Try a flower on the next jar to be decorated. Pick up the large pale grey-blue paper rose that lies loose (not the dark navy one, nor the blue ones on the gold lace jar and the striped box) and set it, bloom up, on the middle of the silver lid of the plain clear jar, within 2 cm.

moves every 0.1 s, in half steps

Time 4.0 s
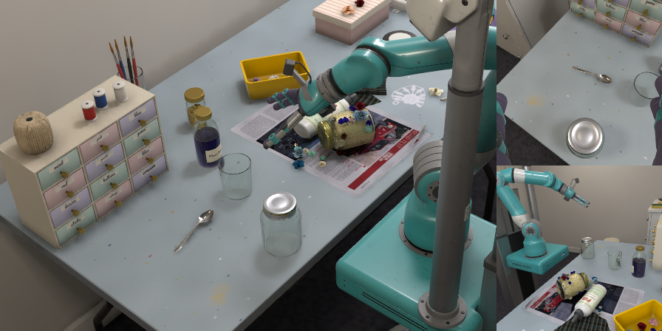C540 R493733564420559510512499599106t500437622i510562623m490562623e603696549

Rt500501500i500499500m500499500
R501504508498504498500t500509500i500491500m500491500
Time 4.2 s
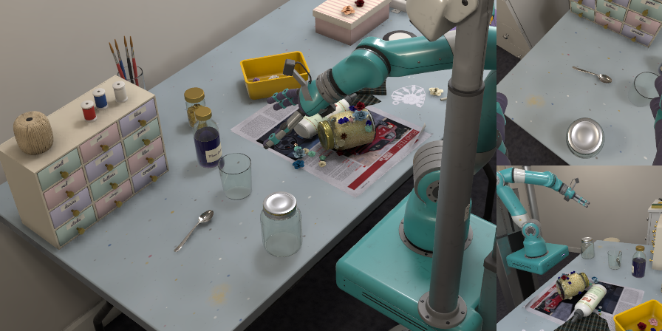C540 R493733564420559511512499599106t500437622i510561623m490561623e603696549

R502508522495512497500t500512500i500488500m500488500
R505514536495520495500t500511499i500489499m500489499
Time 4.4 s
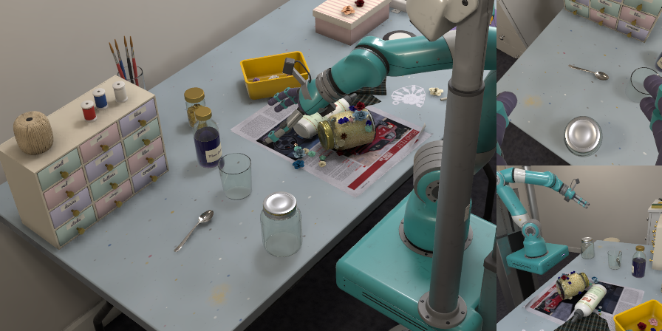C540 R493734567421560514518501598092t500446623i510552624m490552624e603696549

R507520548492526491500t500508499i500490499m500490499
R507526558490530490500t500507500i500489500m500489500
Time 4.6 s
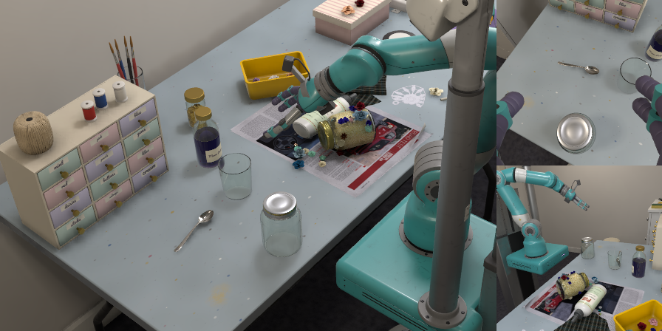C540 R494737572425564519528503596081t500451622i510547623m490547623e601695548

R508528562490532490500t500506500i500488500m500488500
R508528564490534490500t500506500i500488500m500488500
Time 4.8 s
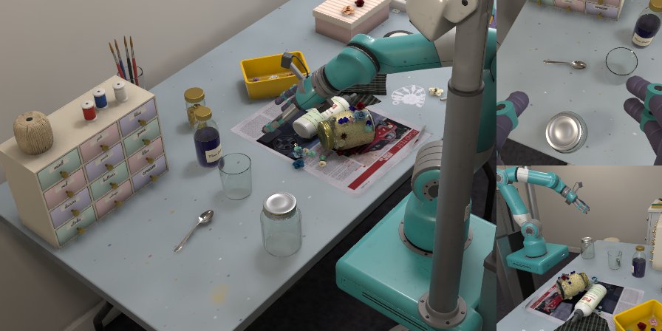C540 R495739577429566524536505593073t500454622i510541623m490541623e598694546

R508528564490536490500t500507500i500488500m500488500
R508530566490536490500t500508500i500488500m500488500
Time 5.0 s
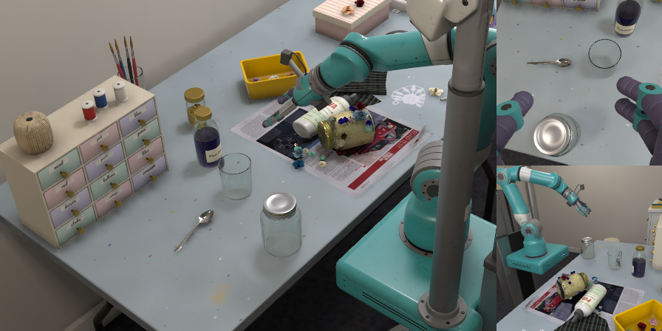C540 R496743586437571531551508586060t500459622i510533623m490533623e594692546

R508532566490536490500t500508500i500495500m500495500
R508532564490536488500t500509500i500495500m500495500
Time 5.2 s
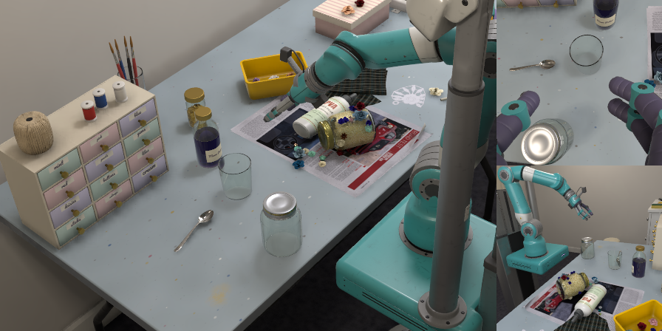C540 R497747593444575536562509578051t500463622i510529623m490529623e589691546

R508532562490534488500t500509500i500496500m500496500
R508532562490534490500t500504500i500499500m500499500
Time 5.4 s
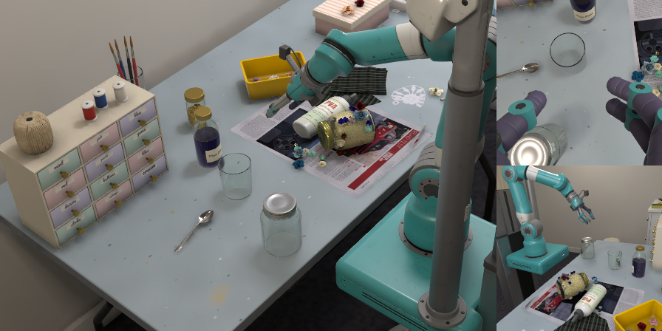C540 R497749598450578538569509572045t500468622i510527623m490527623e583690548

R508534564490536490500t500507499i500493499m500493499
R508536562490536490500t500504500i500498500m500498500
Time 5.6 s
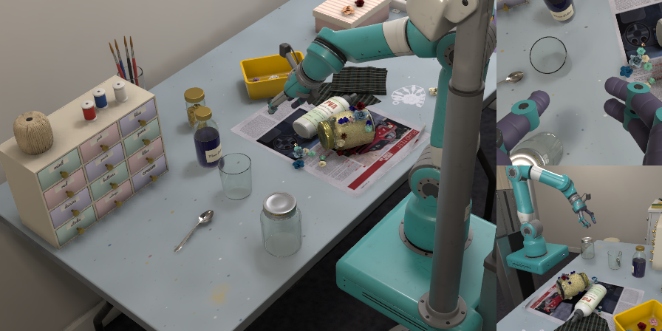C540 R499754606461582541580509559038t500471622i510524623m490524623e577689551

R507538560490534490500t500507499i500495499m500495499
R507538560490534490500t500516496i500489497m500489497
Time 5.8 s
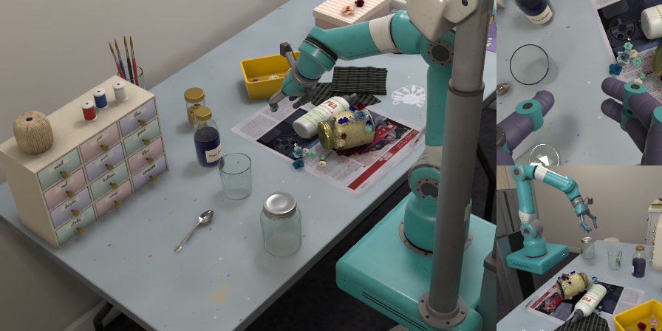C540 R500758613469585542587508548033t500475622i510522623m490522623e571689554

R507538560490536490500t500501500i500501500m500501500
R507540558490536490500
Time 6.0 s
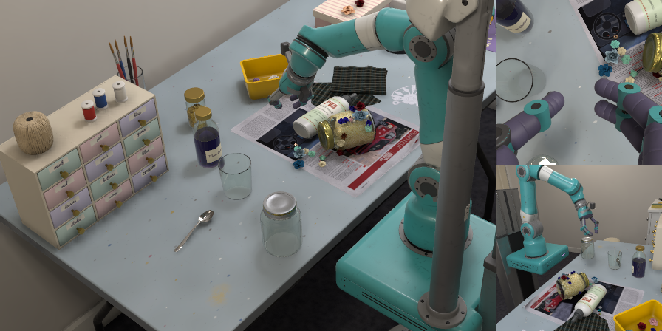C540 R501763619478588542593506535025t500480621i510519622m490519622e565689558

R508544555490534490500
R508548553488534488500
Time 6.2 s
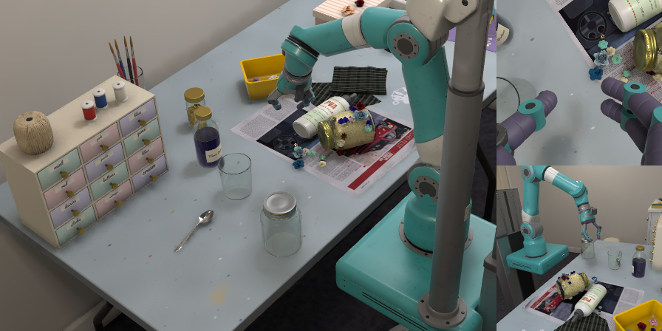C540 R502768625487590541597504523034t500475622i510523623m490523623e559691563

R506548554488534488500
R505552550490534490500
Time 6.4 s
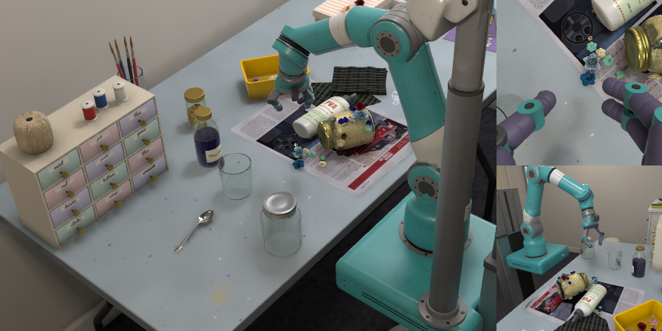C540 R502773631496593537599500511035t500475622i510524623m490524623e553693569

R507556546492534489500
R507554537492532489500
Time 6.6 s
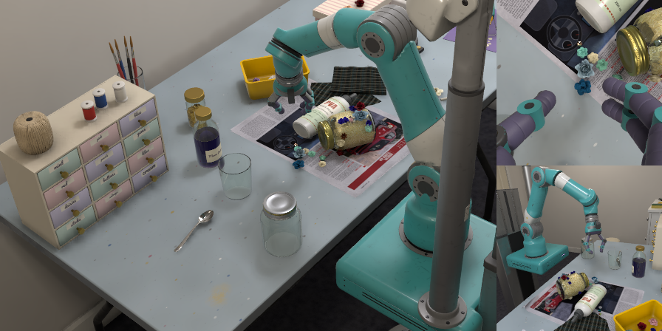C540 R503779635504594534600496498035t500475622i510524623m490524623e547697575

R503552528490530492500
R503542518493524493500
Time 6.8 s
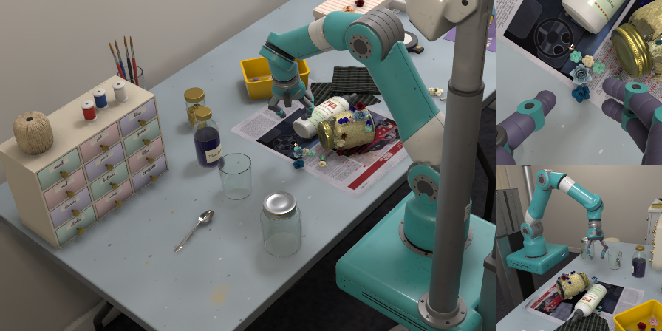C540 R504784638510595530599493488035t500475622i510524623m490524623e542700580

R502532512495516495500
R501518506498508498500
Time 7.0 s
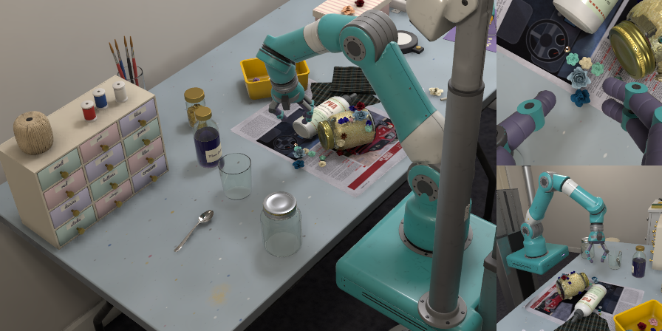C540 R504787639513595528598491483035t500475622i510524623m490524623e540703583

R500508502500504500500
hold
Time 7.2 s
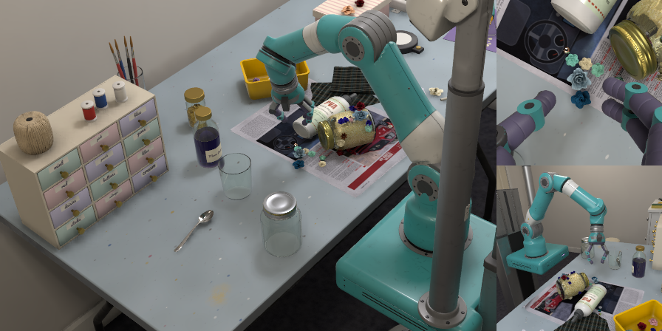C540 R504788639514595528598491482035t500475622i510524623m490524623e539703584

hold
R500502498
R501514496t500502500i500498500m500498500
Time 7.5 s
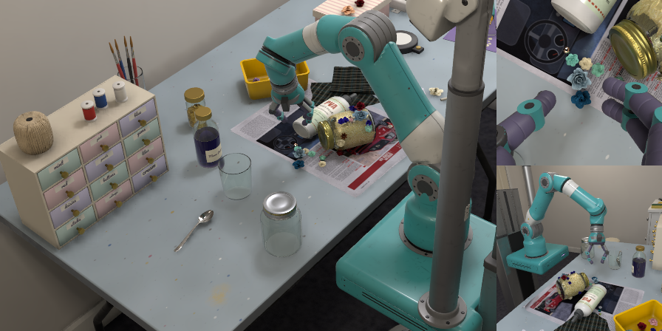C540 R504788639513595528598491482035t500475622i510524623m490524623e539703583

R503530495t500507498i500495499m500495499
R505546495500502500500t500502500i500498500m500498500
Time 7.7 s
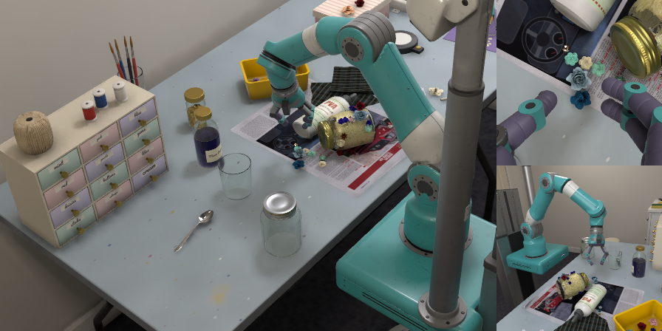C540 R504791638514595528598491482031t500477622i510522623m490522623e539704584

R505556495500504500500t500499501i500501501m500501501
R506562497500504498500t500497501i500502501m500502501
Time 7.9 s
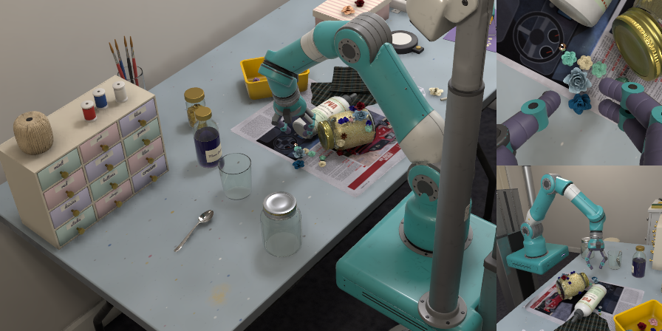C540 R505797638514595528598491480030t500478622i510522623m490522623e537706585

R506560501
R505552503500502500500
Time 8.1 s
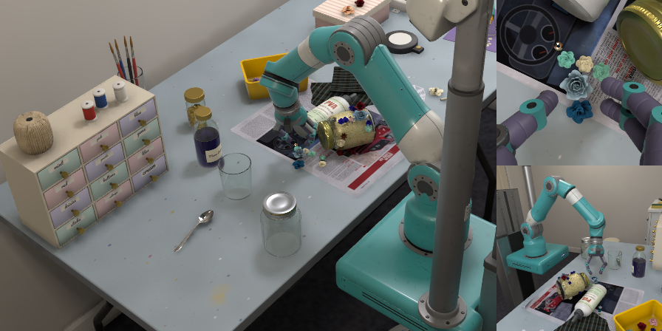C540 R505802637515595527597490480032t500477622i510523623m490523623e535708588

R503542506
R503532504
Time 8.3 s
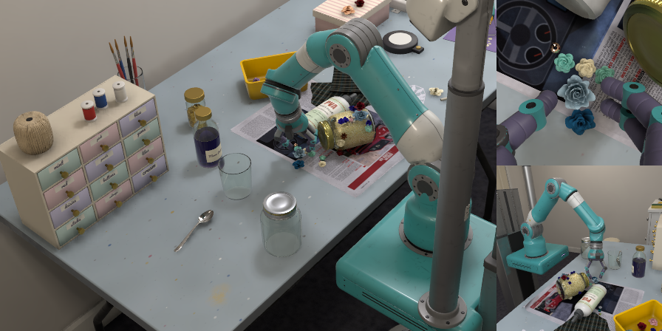C540 R506808638515595527597491479032t500476622i510523623m490523623e533711589

R503522504
R502512502
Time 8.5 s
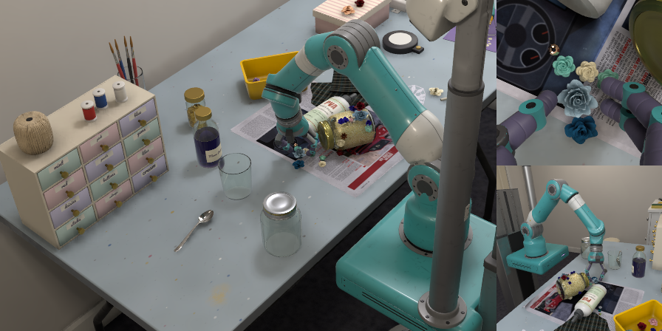C540 R506811638515595527597491479032t500476622i510523623m490523623e533712590

R500508502
R500504500
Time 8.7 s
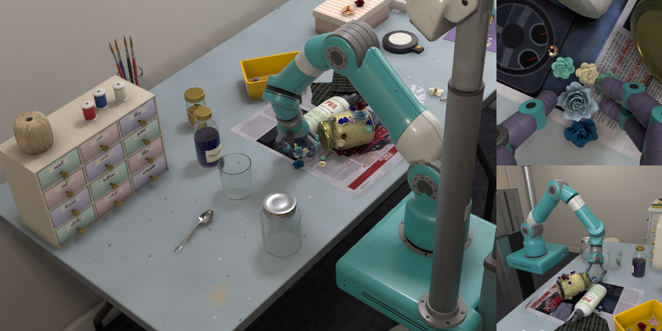C540 R506812639515595527597491479032t500476622i510523623m490523623e532712591

hold
hold
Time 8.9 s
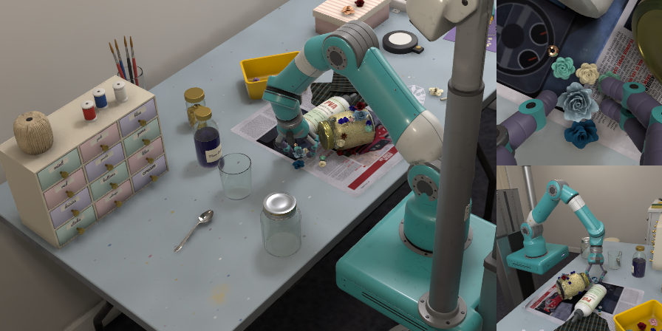C540 R506812638515595527597491479032t500476622i510523623m490523623e532712591

Rt500505500i500495500m500495500
hold
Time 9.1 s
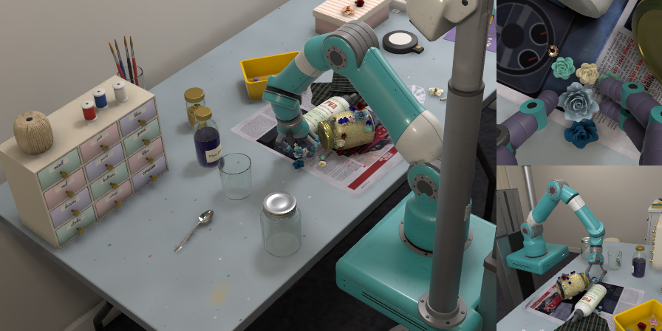C540 R506812638515595527597491479028t500478622i510521623m490521623e532712591

Rt500501500i500499500m500499500
Rt500502499i500498499m500498499
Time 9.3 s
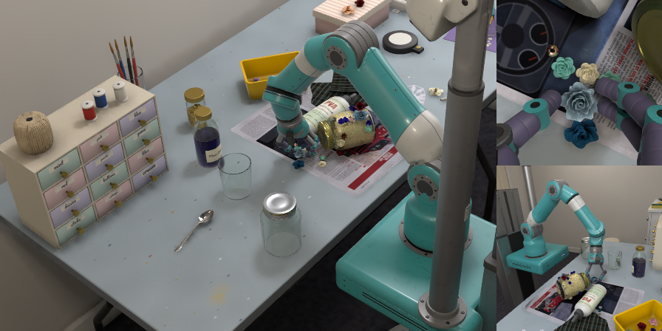C540 R506812638515595527597491479027t500479622i510519623m490520624e532712591

Rt500503499i500498499m500497499
hold
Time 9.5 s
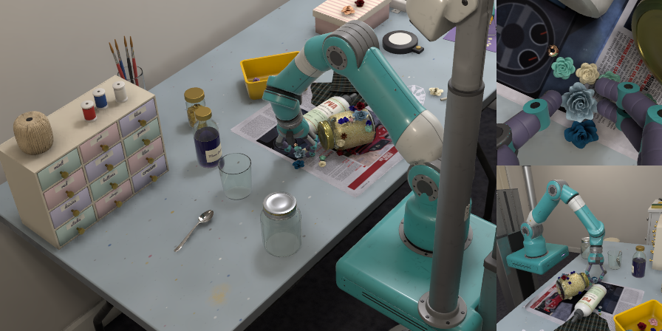C540 R506812638515595527597491479025t500480622i510518623m490520623e532712591

Rt500502500
hold
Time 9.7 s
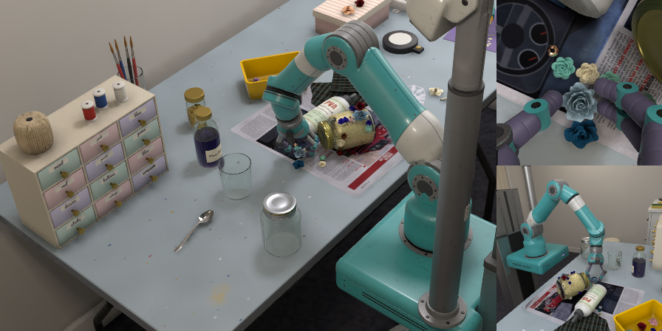C540 R506812638515595527597491479024t500480622i510517622m490520623e532712591

hold
R500492500
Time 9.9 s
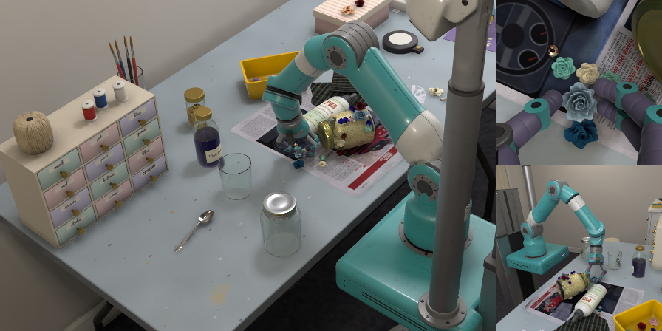C540 R506812638515595527597491479024t500480622i510517622m490519623e532712591

R498480498
R497464494
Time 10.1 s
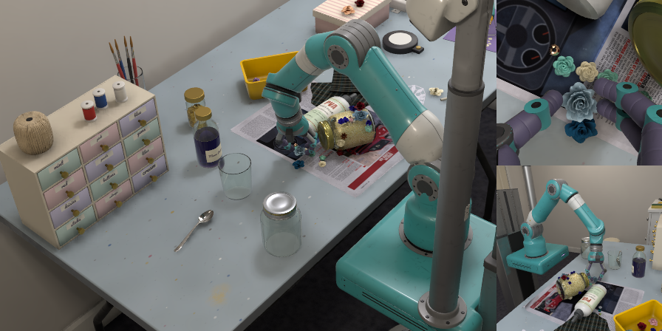C540 R506810638515595527597491479024t500480622i510517622m490519623e533711590

R497452493
R496440489500492500500
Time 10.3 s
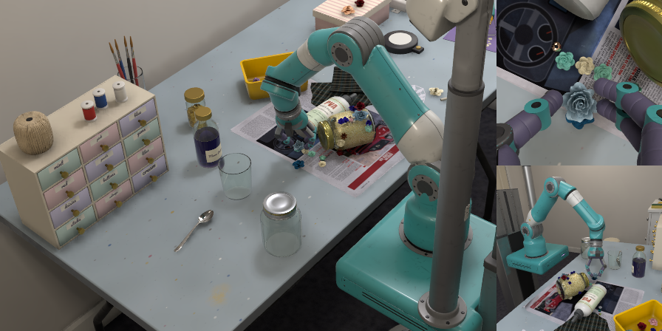C540 R506804637515595528597491479024t500480622i510517622m490519623e535709588

R495434485500484500500
R495434483498474500500
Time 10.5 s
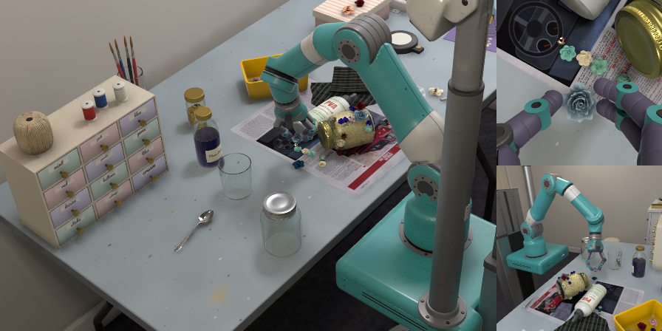C540 R505796635512595529599491487024t500480622i510517622m490519623e537705584

R494438481498466500500
R494442477500462500500
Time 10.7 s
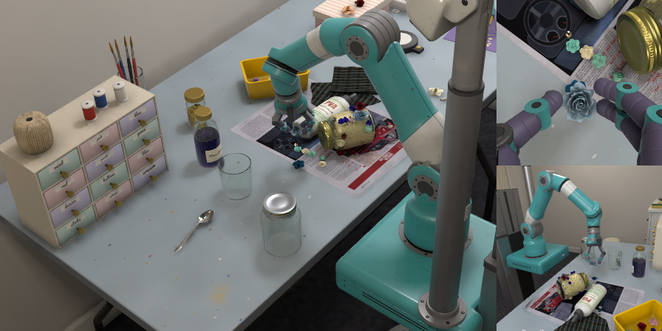C540 R504790633508595530600491500024t500480622i510517622m490519623e541702581

R494444471500462498500
R493446465500462498500
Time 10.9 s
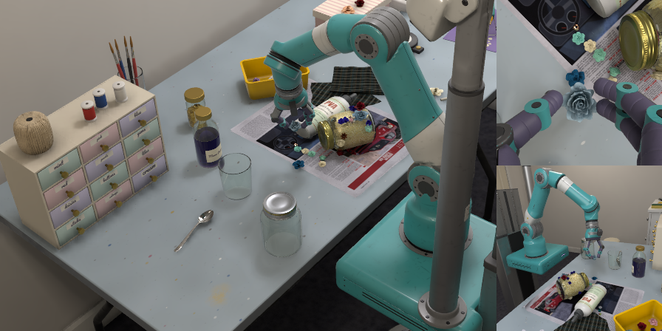C540 R504785631506595531599491511024t500480622i510517622m490519623e544698577

R493450461498462500500
R491454455498462500500
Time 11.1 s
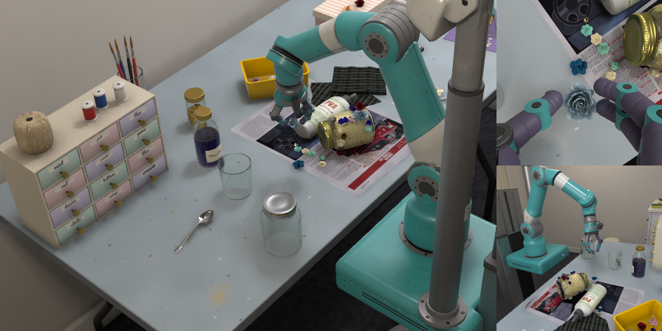C540 R503778625500595531596491528024t500480622i510517622m490519623e548695573

R491460451498464500500
R490466449500464500500
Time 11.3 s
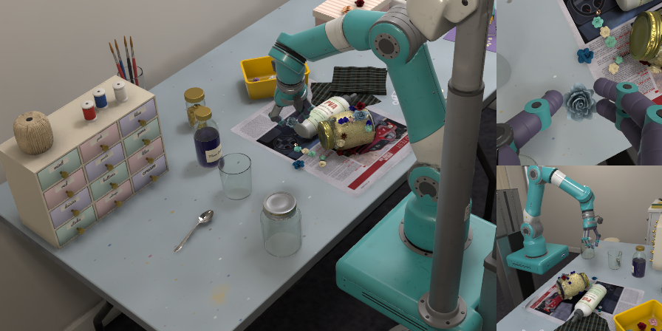C540 R502774620496595530591491541023t500480622i510517622m490519623e551693569

R490470445500462500500
R491474443498462500500
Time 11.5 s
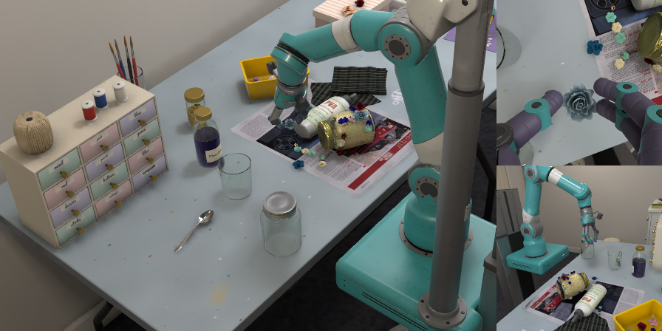C540 R500771614492595530584491553023t500480622i510517622m490519623e555692565

R491476441498462498500
R491480441498462498500
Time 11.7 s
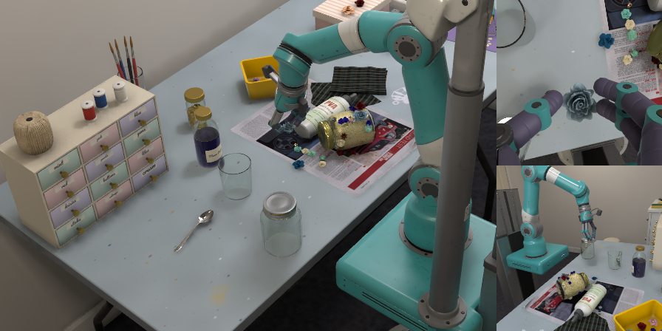C540 R499769607488595528576490565023t500480622i510517622m490519623e558690562

R490486439498464500500
R490488439498464500500
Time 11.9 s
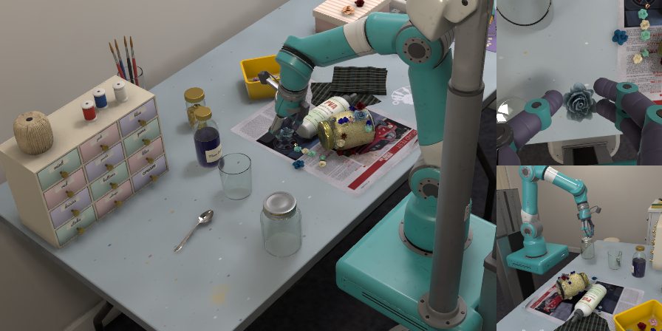C540 R499768603485595526569491572023t500480622i510517622m490519623e561690559

R490490439498462500500
R490494437498462500500
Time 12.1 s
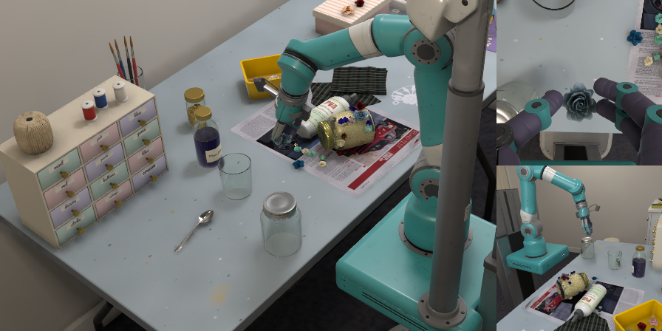C540 R498766596482595524558491581023t500480622i510517622m490519623e564689557

R490496437498462500500
R490498437498462500500
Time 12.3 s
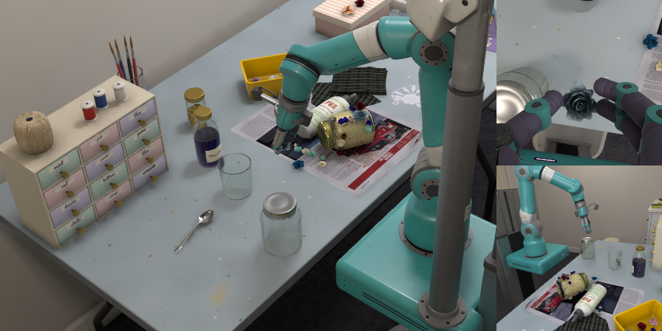C540 R496766587478595520543491590023t500480622i510517622m490519623e566689556

R490500439498462500500
R490504437498462500500
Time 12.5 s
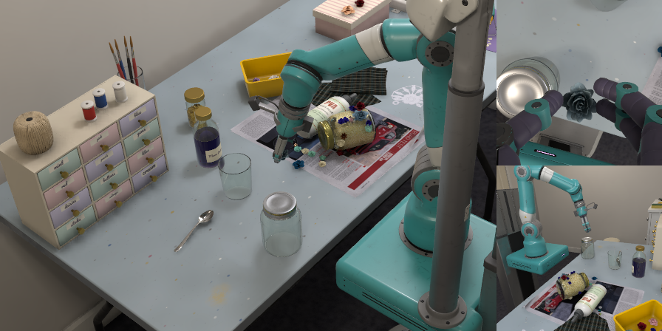C540 R495766580475595517530491595023t500480622i510517622m490519623e568689555

R490508439500464500500
R491510443500468500500
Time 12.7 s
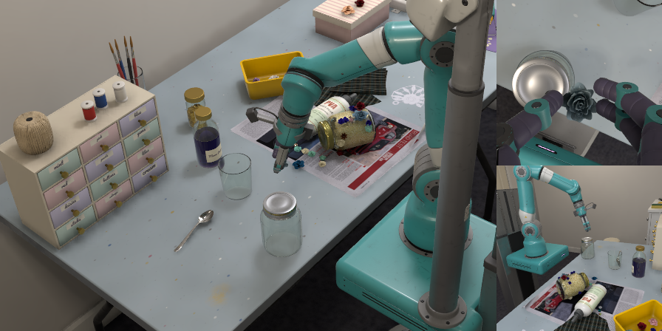C540 R494767574473595514517491598023t500480622i510517622m490519623e569689554

R493514451498474498500
R495518460498486500500
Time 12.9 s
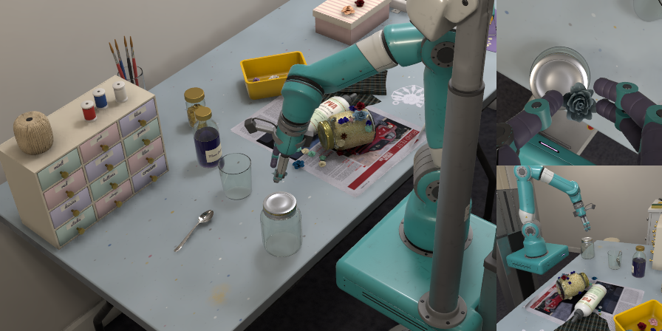C540 R493769569473596511509491599023t500480622i510517622m490519623e569689554

R495522472498496500500
R497514486
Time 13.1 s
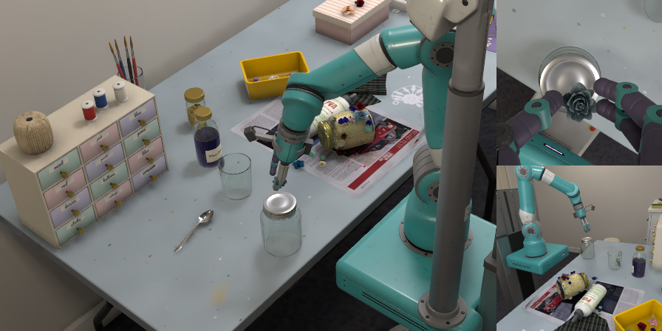C540 R493771566473596510508491599023t500480622i510517622m490519623e568689554

R499506496
hold
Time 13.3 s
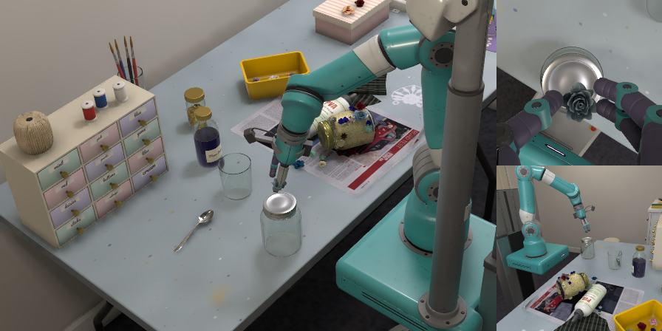C540 R493771566473596510508492599023t500480622i510517622m490519623e568689554

hold
R500512500
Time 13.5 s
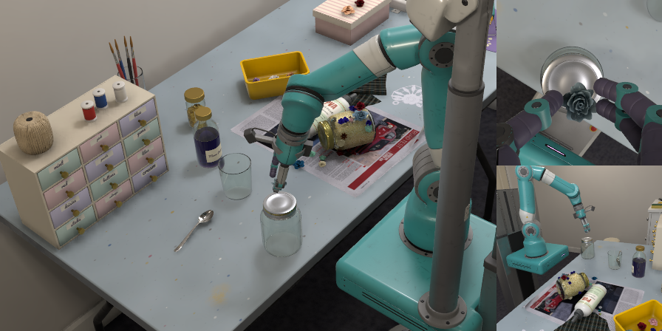C540 R493771566473596510508492599023t500480622i510517622m490519623e568689554

R500524498500498500500
R500532498
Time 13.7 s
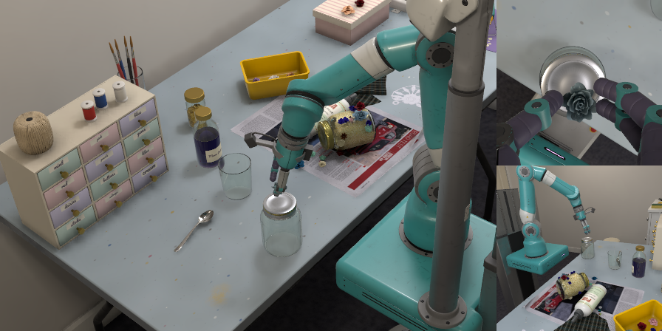C540 R493775566473596510507492599023t500480622i510517622m490519623e566689554

R500534500
R500530500
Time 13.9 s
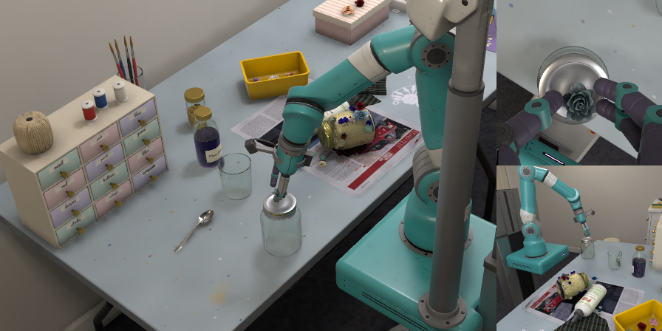C540 R493778566473596510507492599023t500480622i510517622m490519623e564689554

R500520500
R500512500
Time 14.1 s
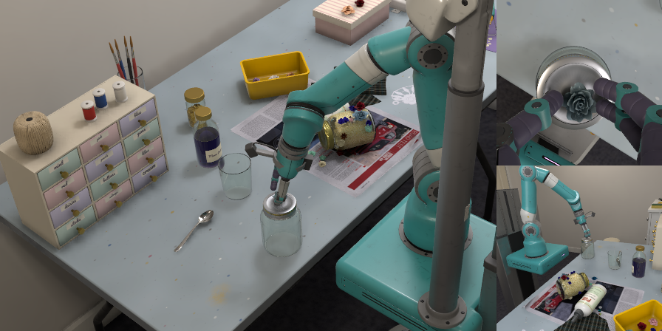C540 R493780566473596510507492599023t500480622i510517622m490519623e563689554

R500506500
hold
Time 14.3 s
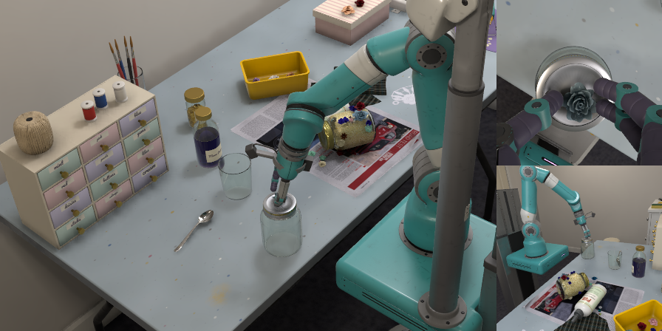C540 R493781565473596510507492599023t500480622i510517622m490519623e562689554

hold
Rm500499500
hold
Rt500499500i500501500m500501500
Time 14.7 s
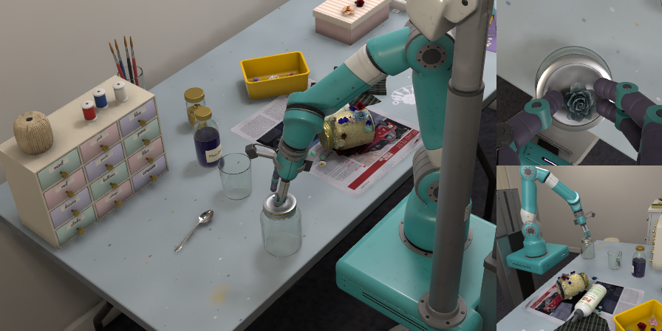C540 R493781565473596510507492599023t500481622i510517622m490519623e562689554

Rt500497500i500503500m500502500
Rt500496500i500504500m500504500
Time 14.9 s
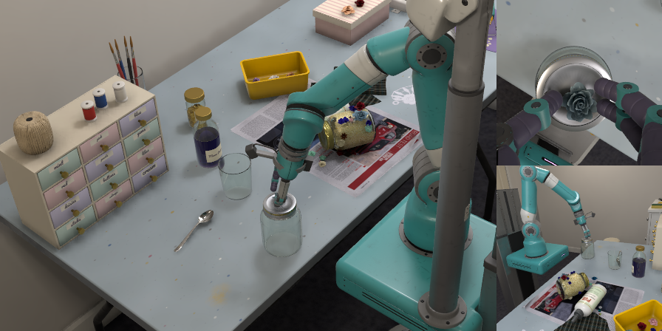C540 R493781565473596510507492599025t500479622i510518622m490520623e562689554

Rt500495500i500505500m500505500
Rt500491500i500510500m500509500
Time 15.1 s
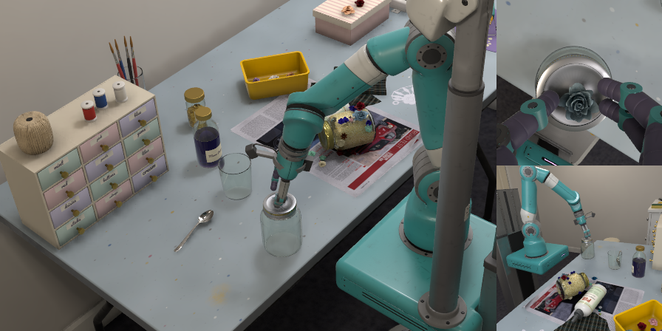C540 R493781565473596510507492599031t500477622i510521622m490522623e562689554

hold
hold
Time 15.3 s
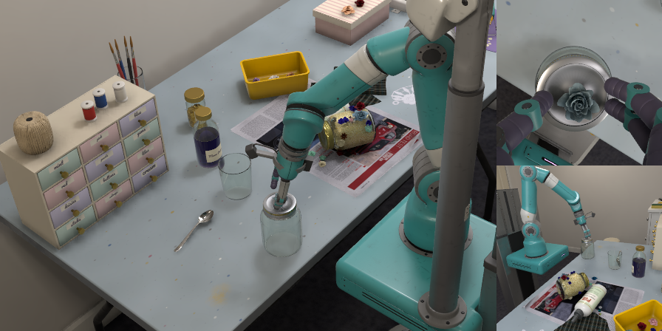C540 R493781565473596510507492599039t500473622i510525623m490526623e562689554

Ri500503501m500503500
Ri500502501
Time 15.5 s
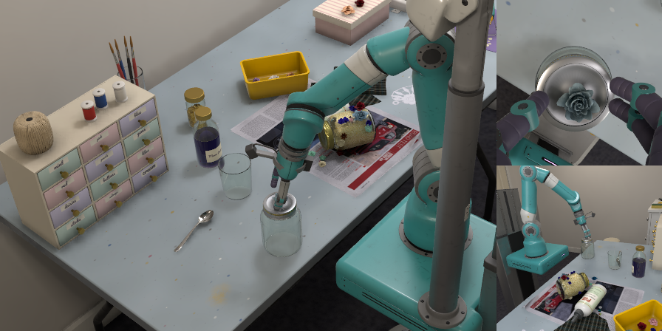C540 R493781565473596510507492599046t500470622i510529623m490530623e562689554

R502492500
R506482499
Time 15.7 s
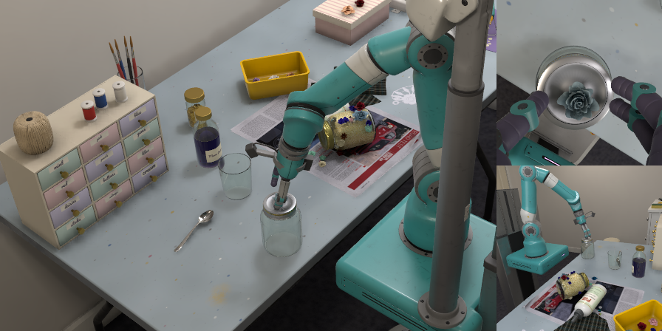C540 R493780565473596510507492599046t500469622i510530623m490530623e563689554

R511460496
R517438493
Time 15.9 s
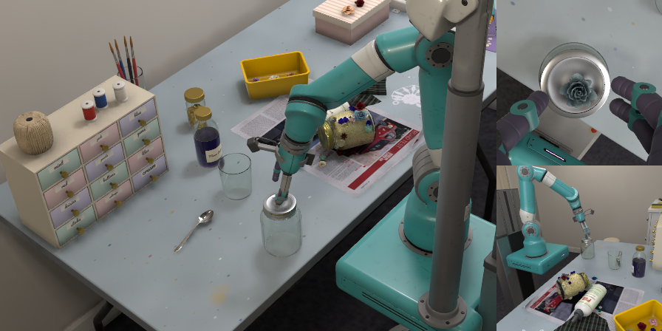C540 R495775565472596510507492599046t500469622i510530623m490530623e566689554

R523420492
R525414491
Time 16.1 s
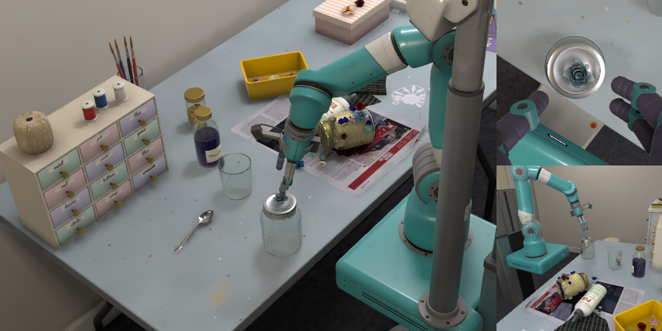C540 R497766564472596510507492599046t500469622i510530623m490530623e573689553

R521426492
R515444493
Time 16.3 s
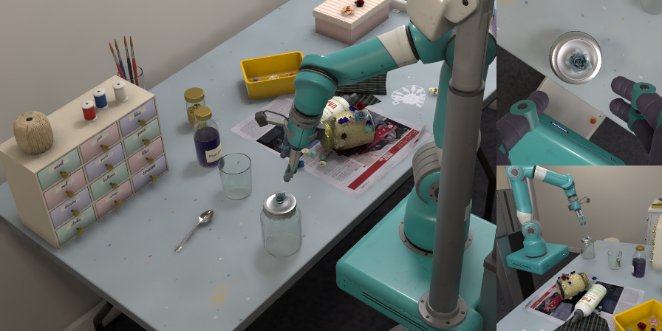C540 R499758563472595510507492599046t500469622i510530623m490530623e578689553

R507468497
hold
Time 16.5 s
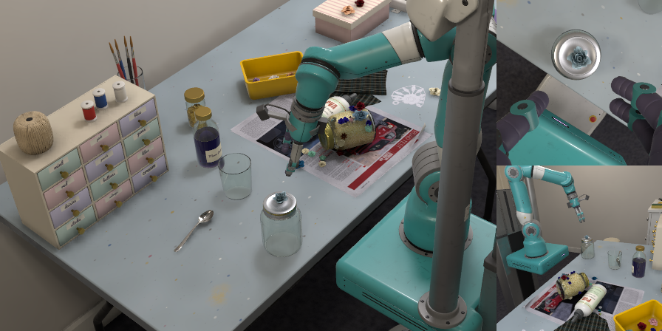C540 R500756563472596510507492599046t500469622i510530623m490530623e580689553

hold
R500502500
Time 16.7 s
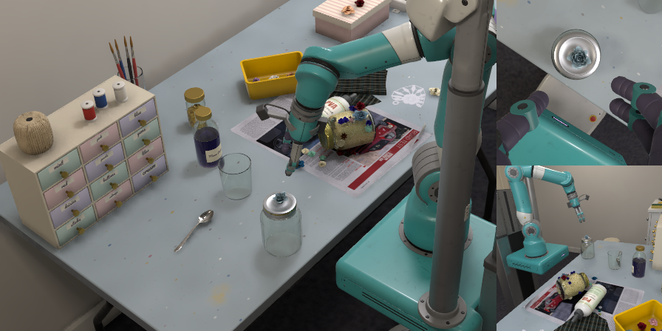C540 R500756563472596510507492599046t500469622i510530623m490530623e580689553

hold
hold
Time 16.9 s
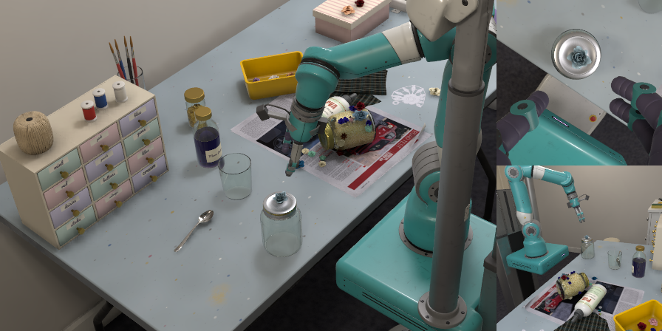C540 R500756563473596510507492599046t500469622i510530623m490530623e580689553

hold
hold
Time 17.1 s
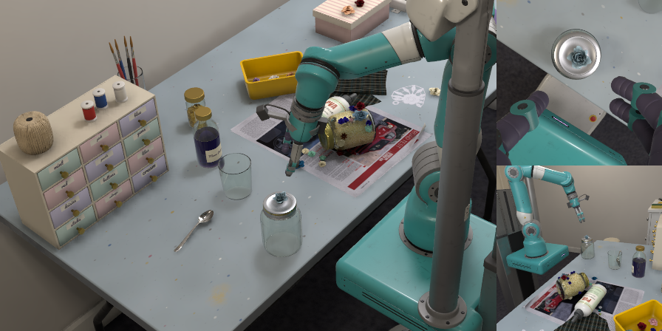C540 R500756563473596510507492599046t500469622i510530623m490530623e580689553

hold
hold
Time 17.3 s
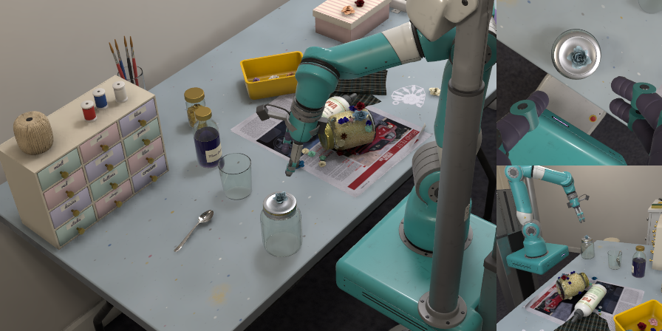C540 R500756563473596510507492599046t500469622i510530623m490530623e580689553

done
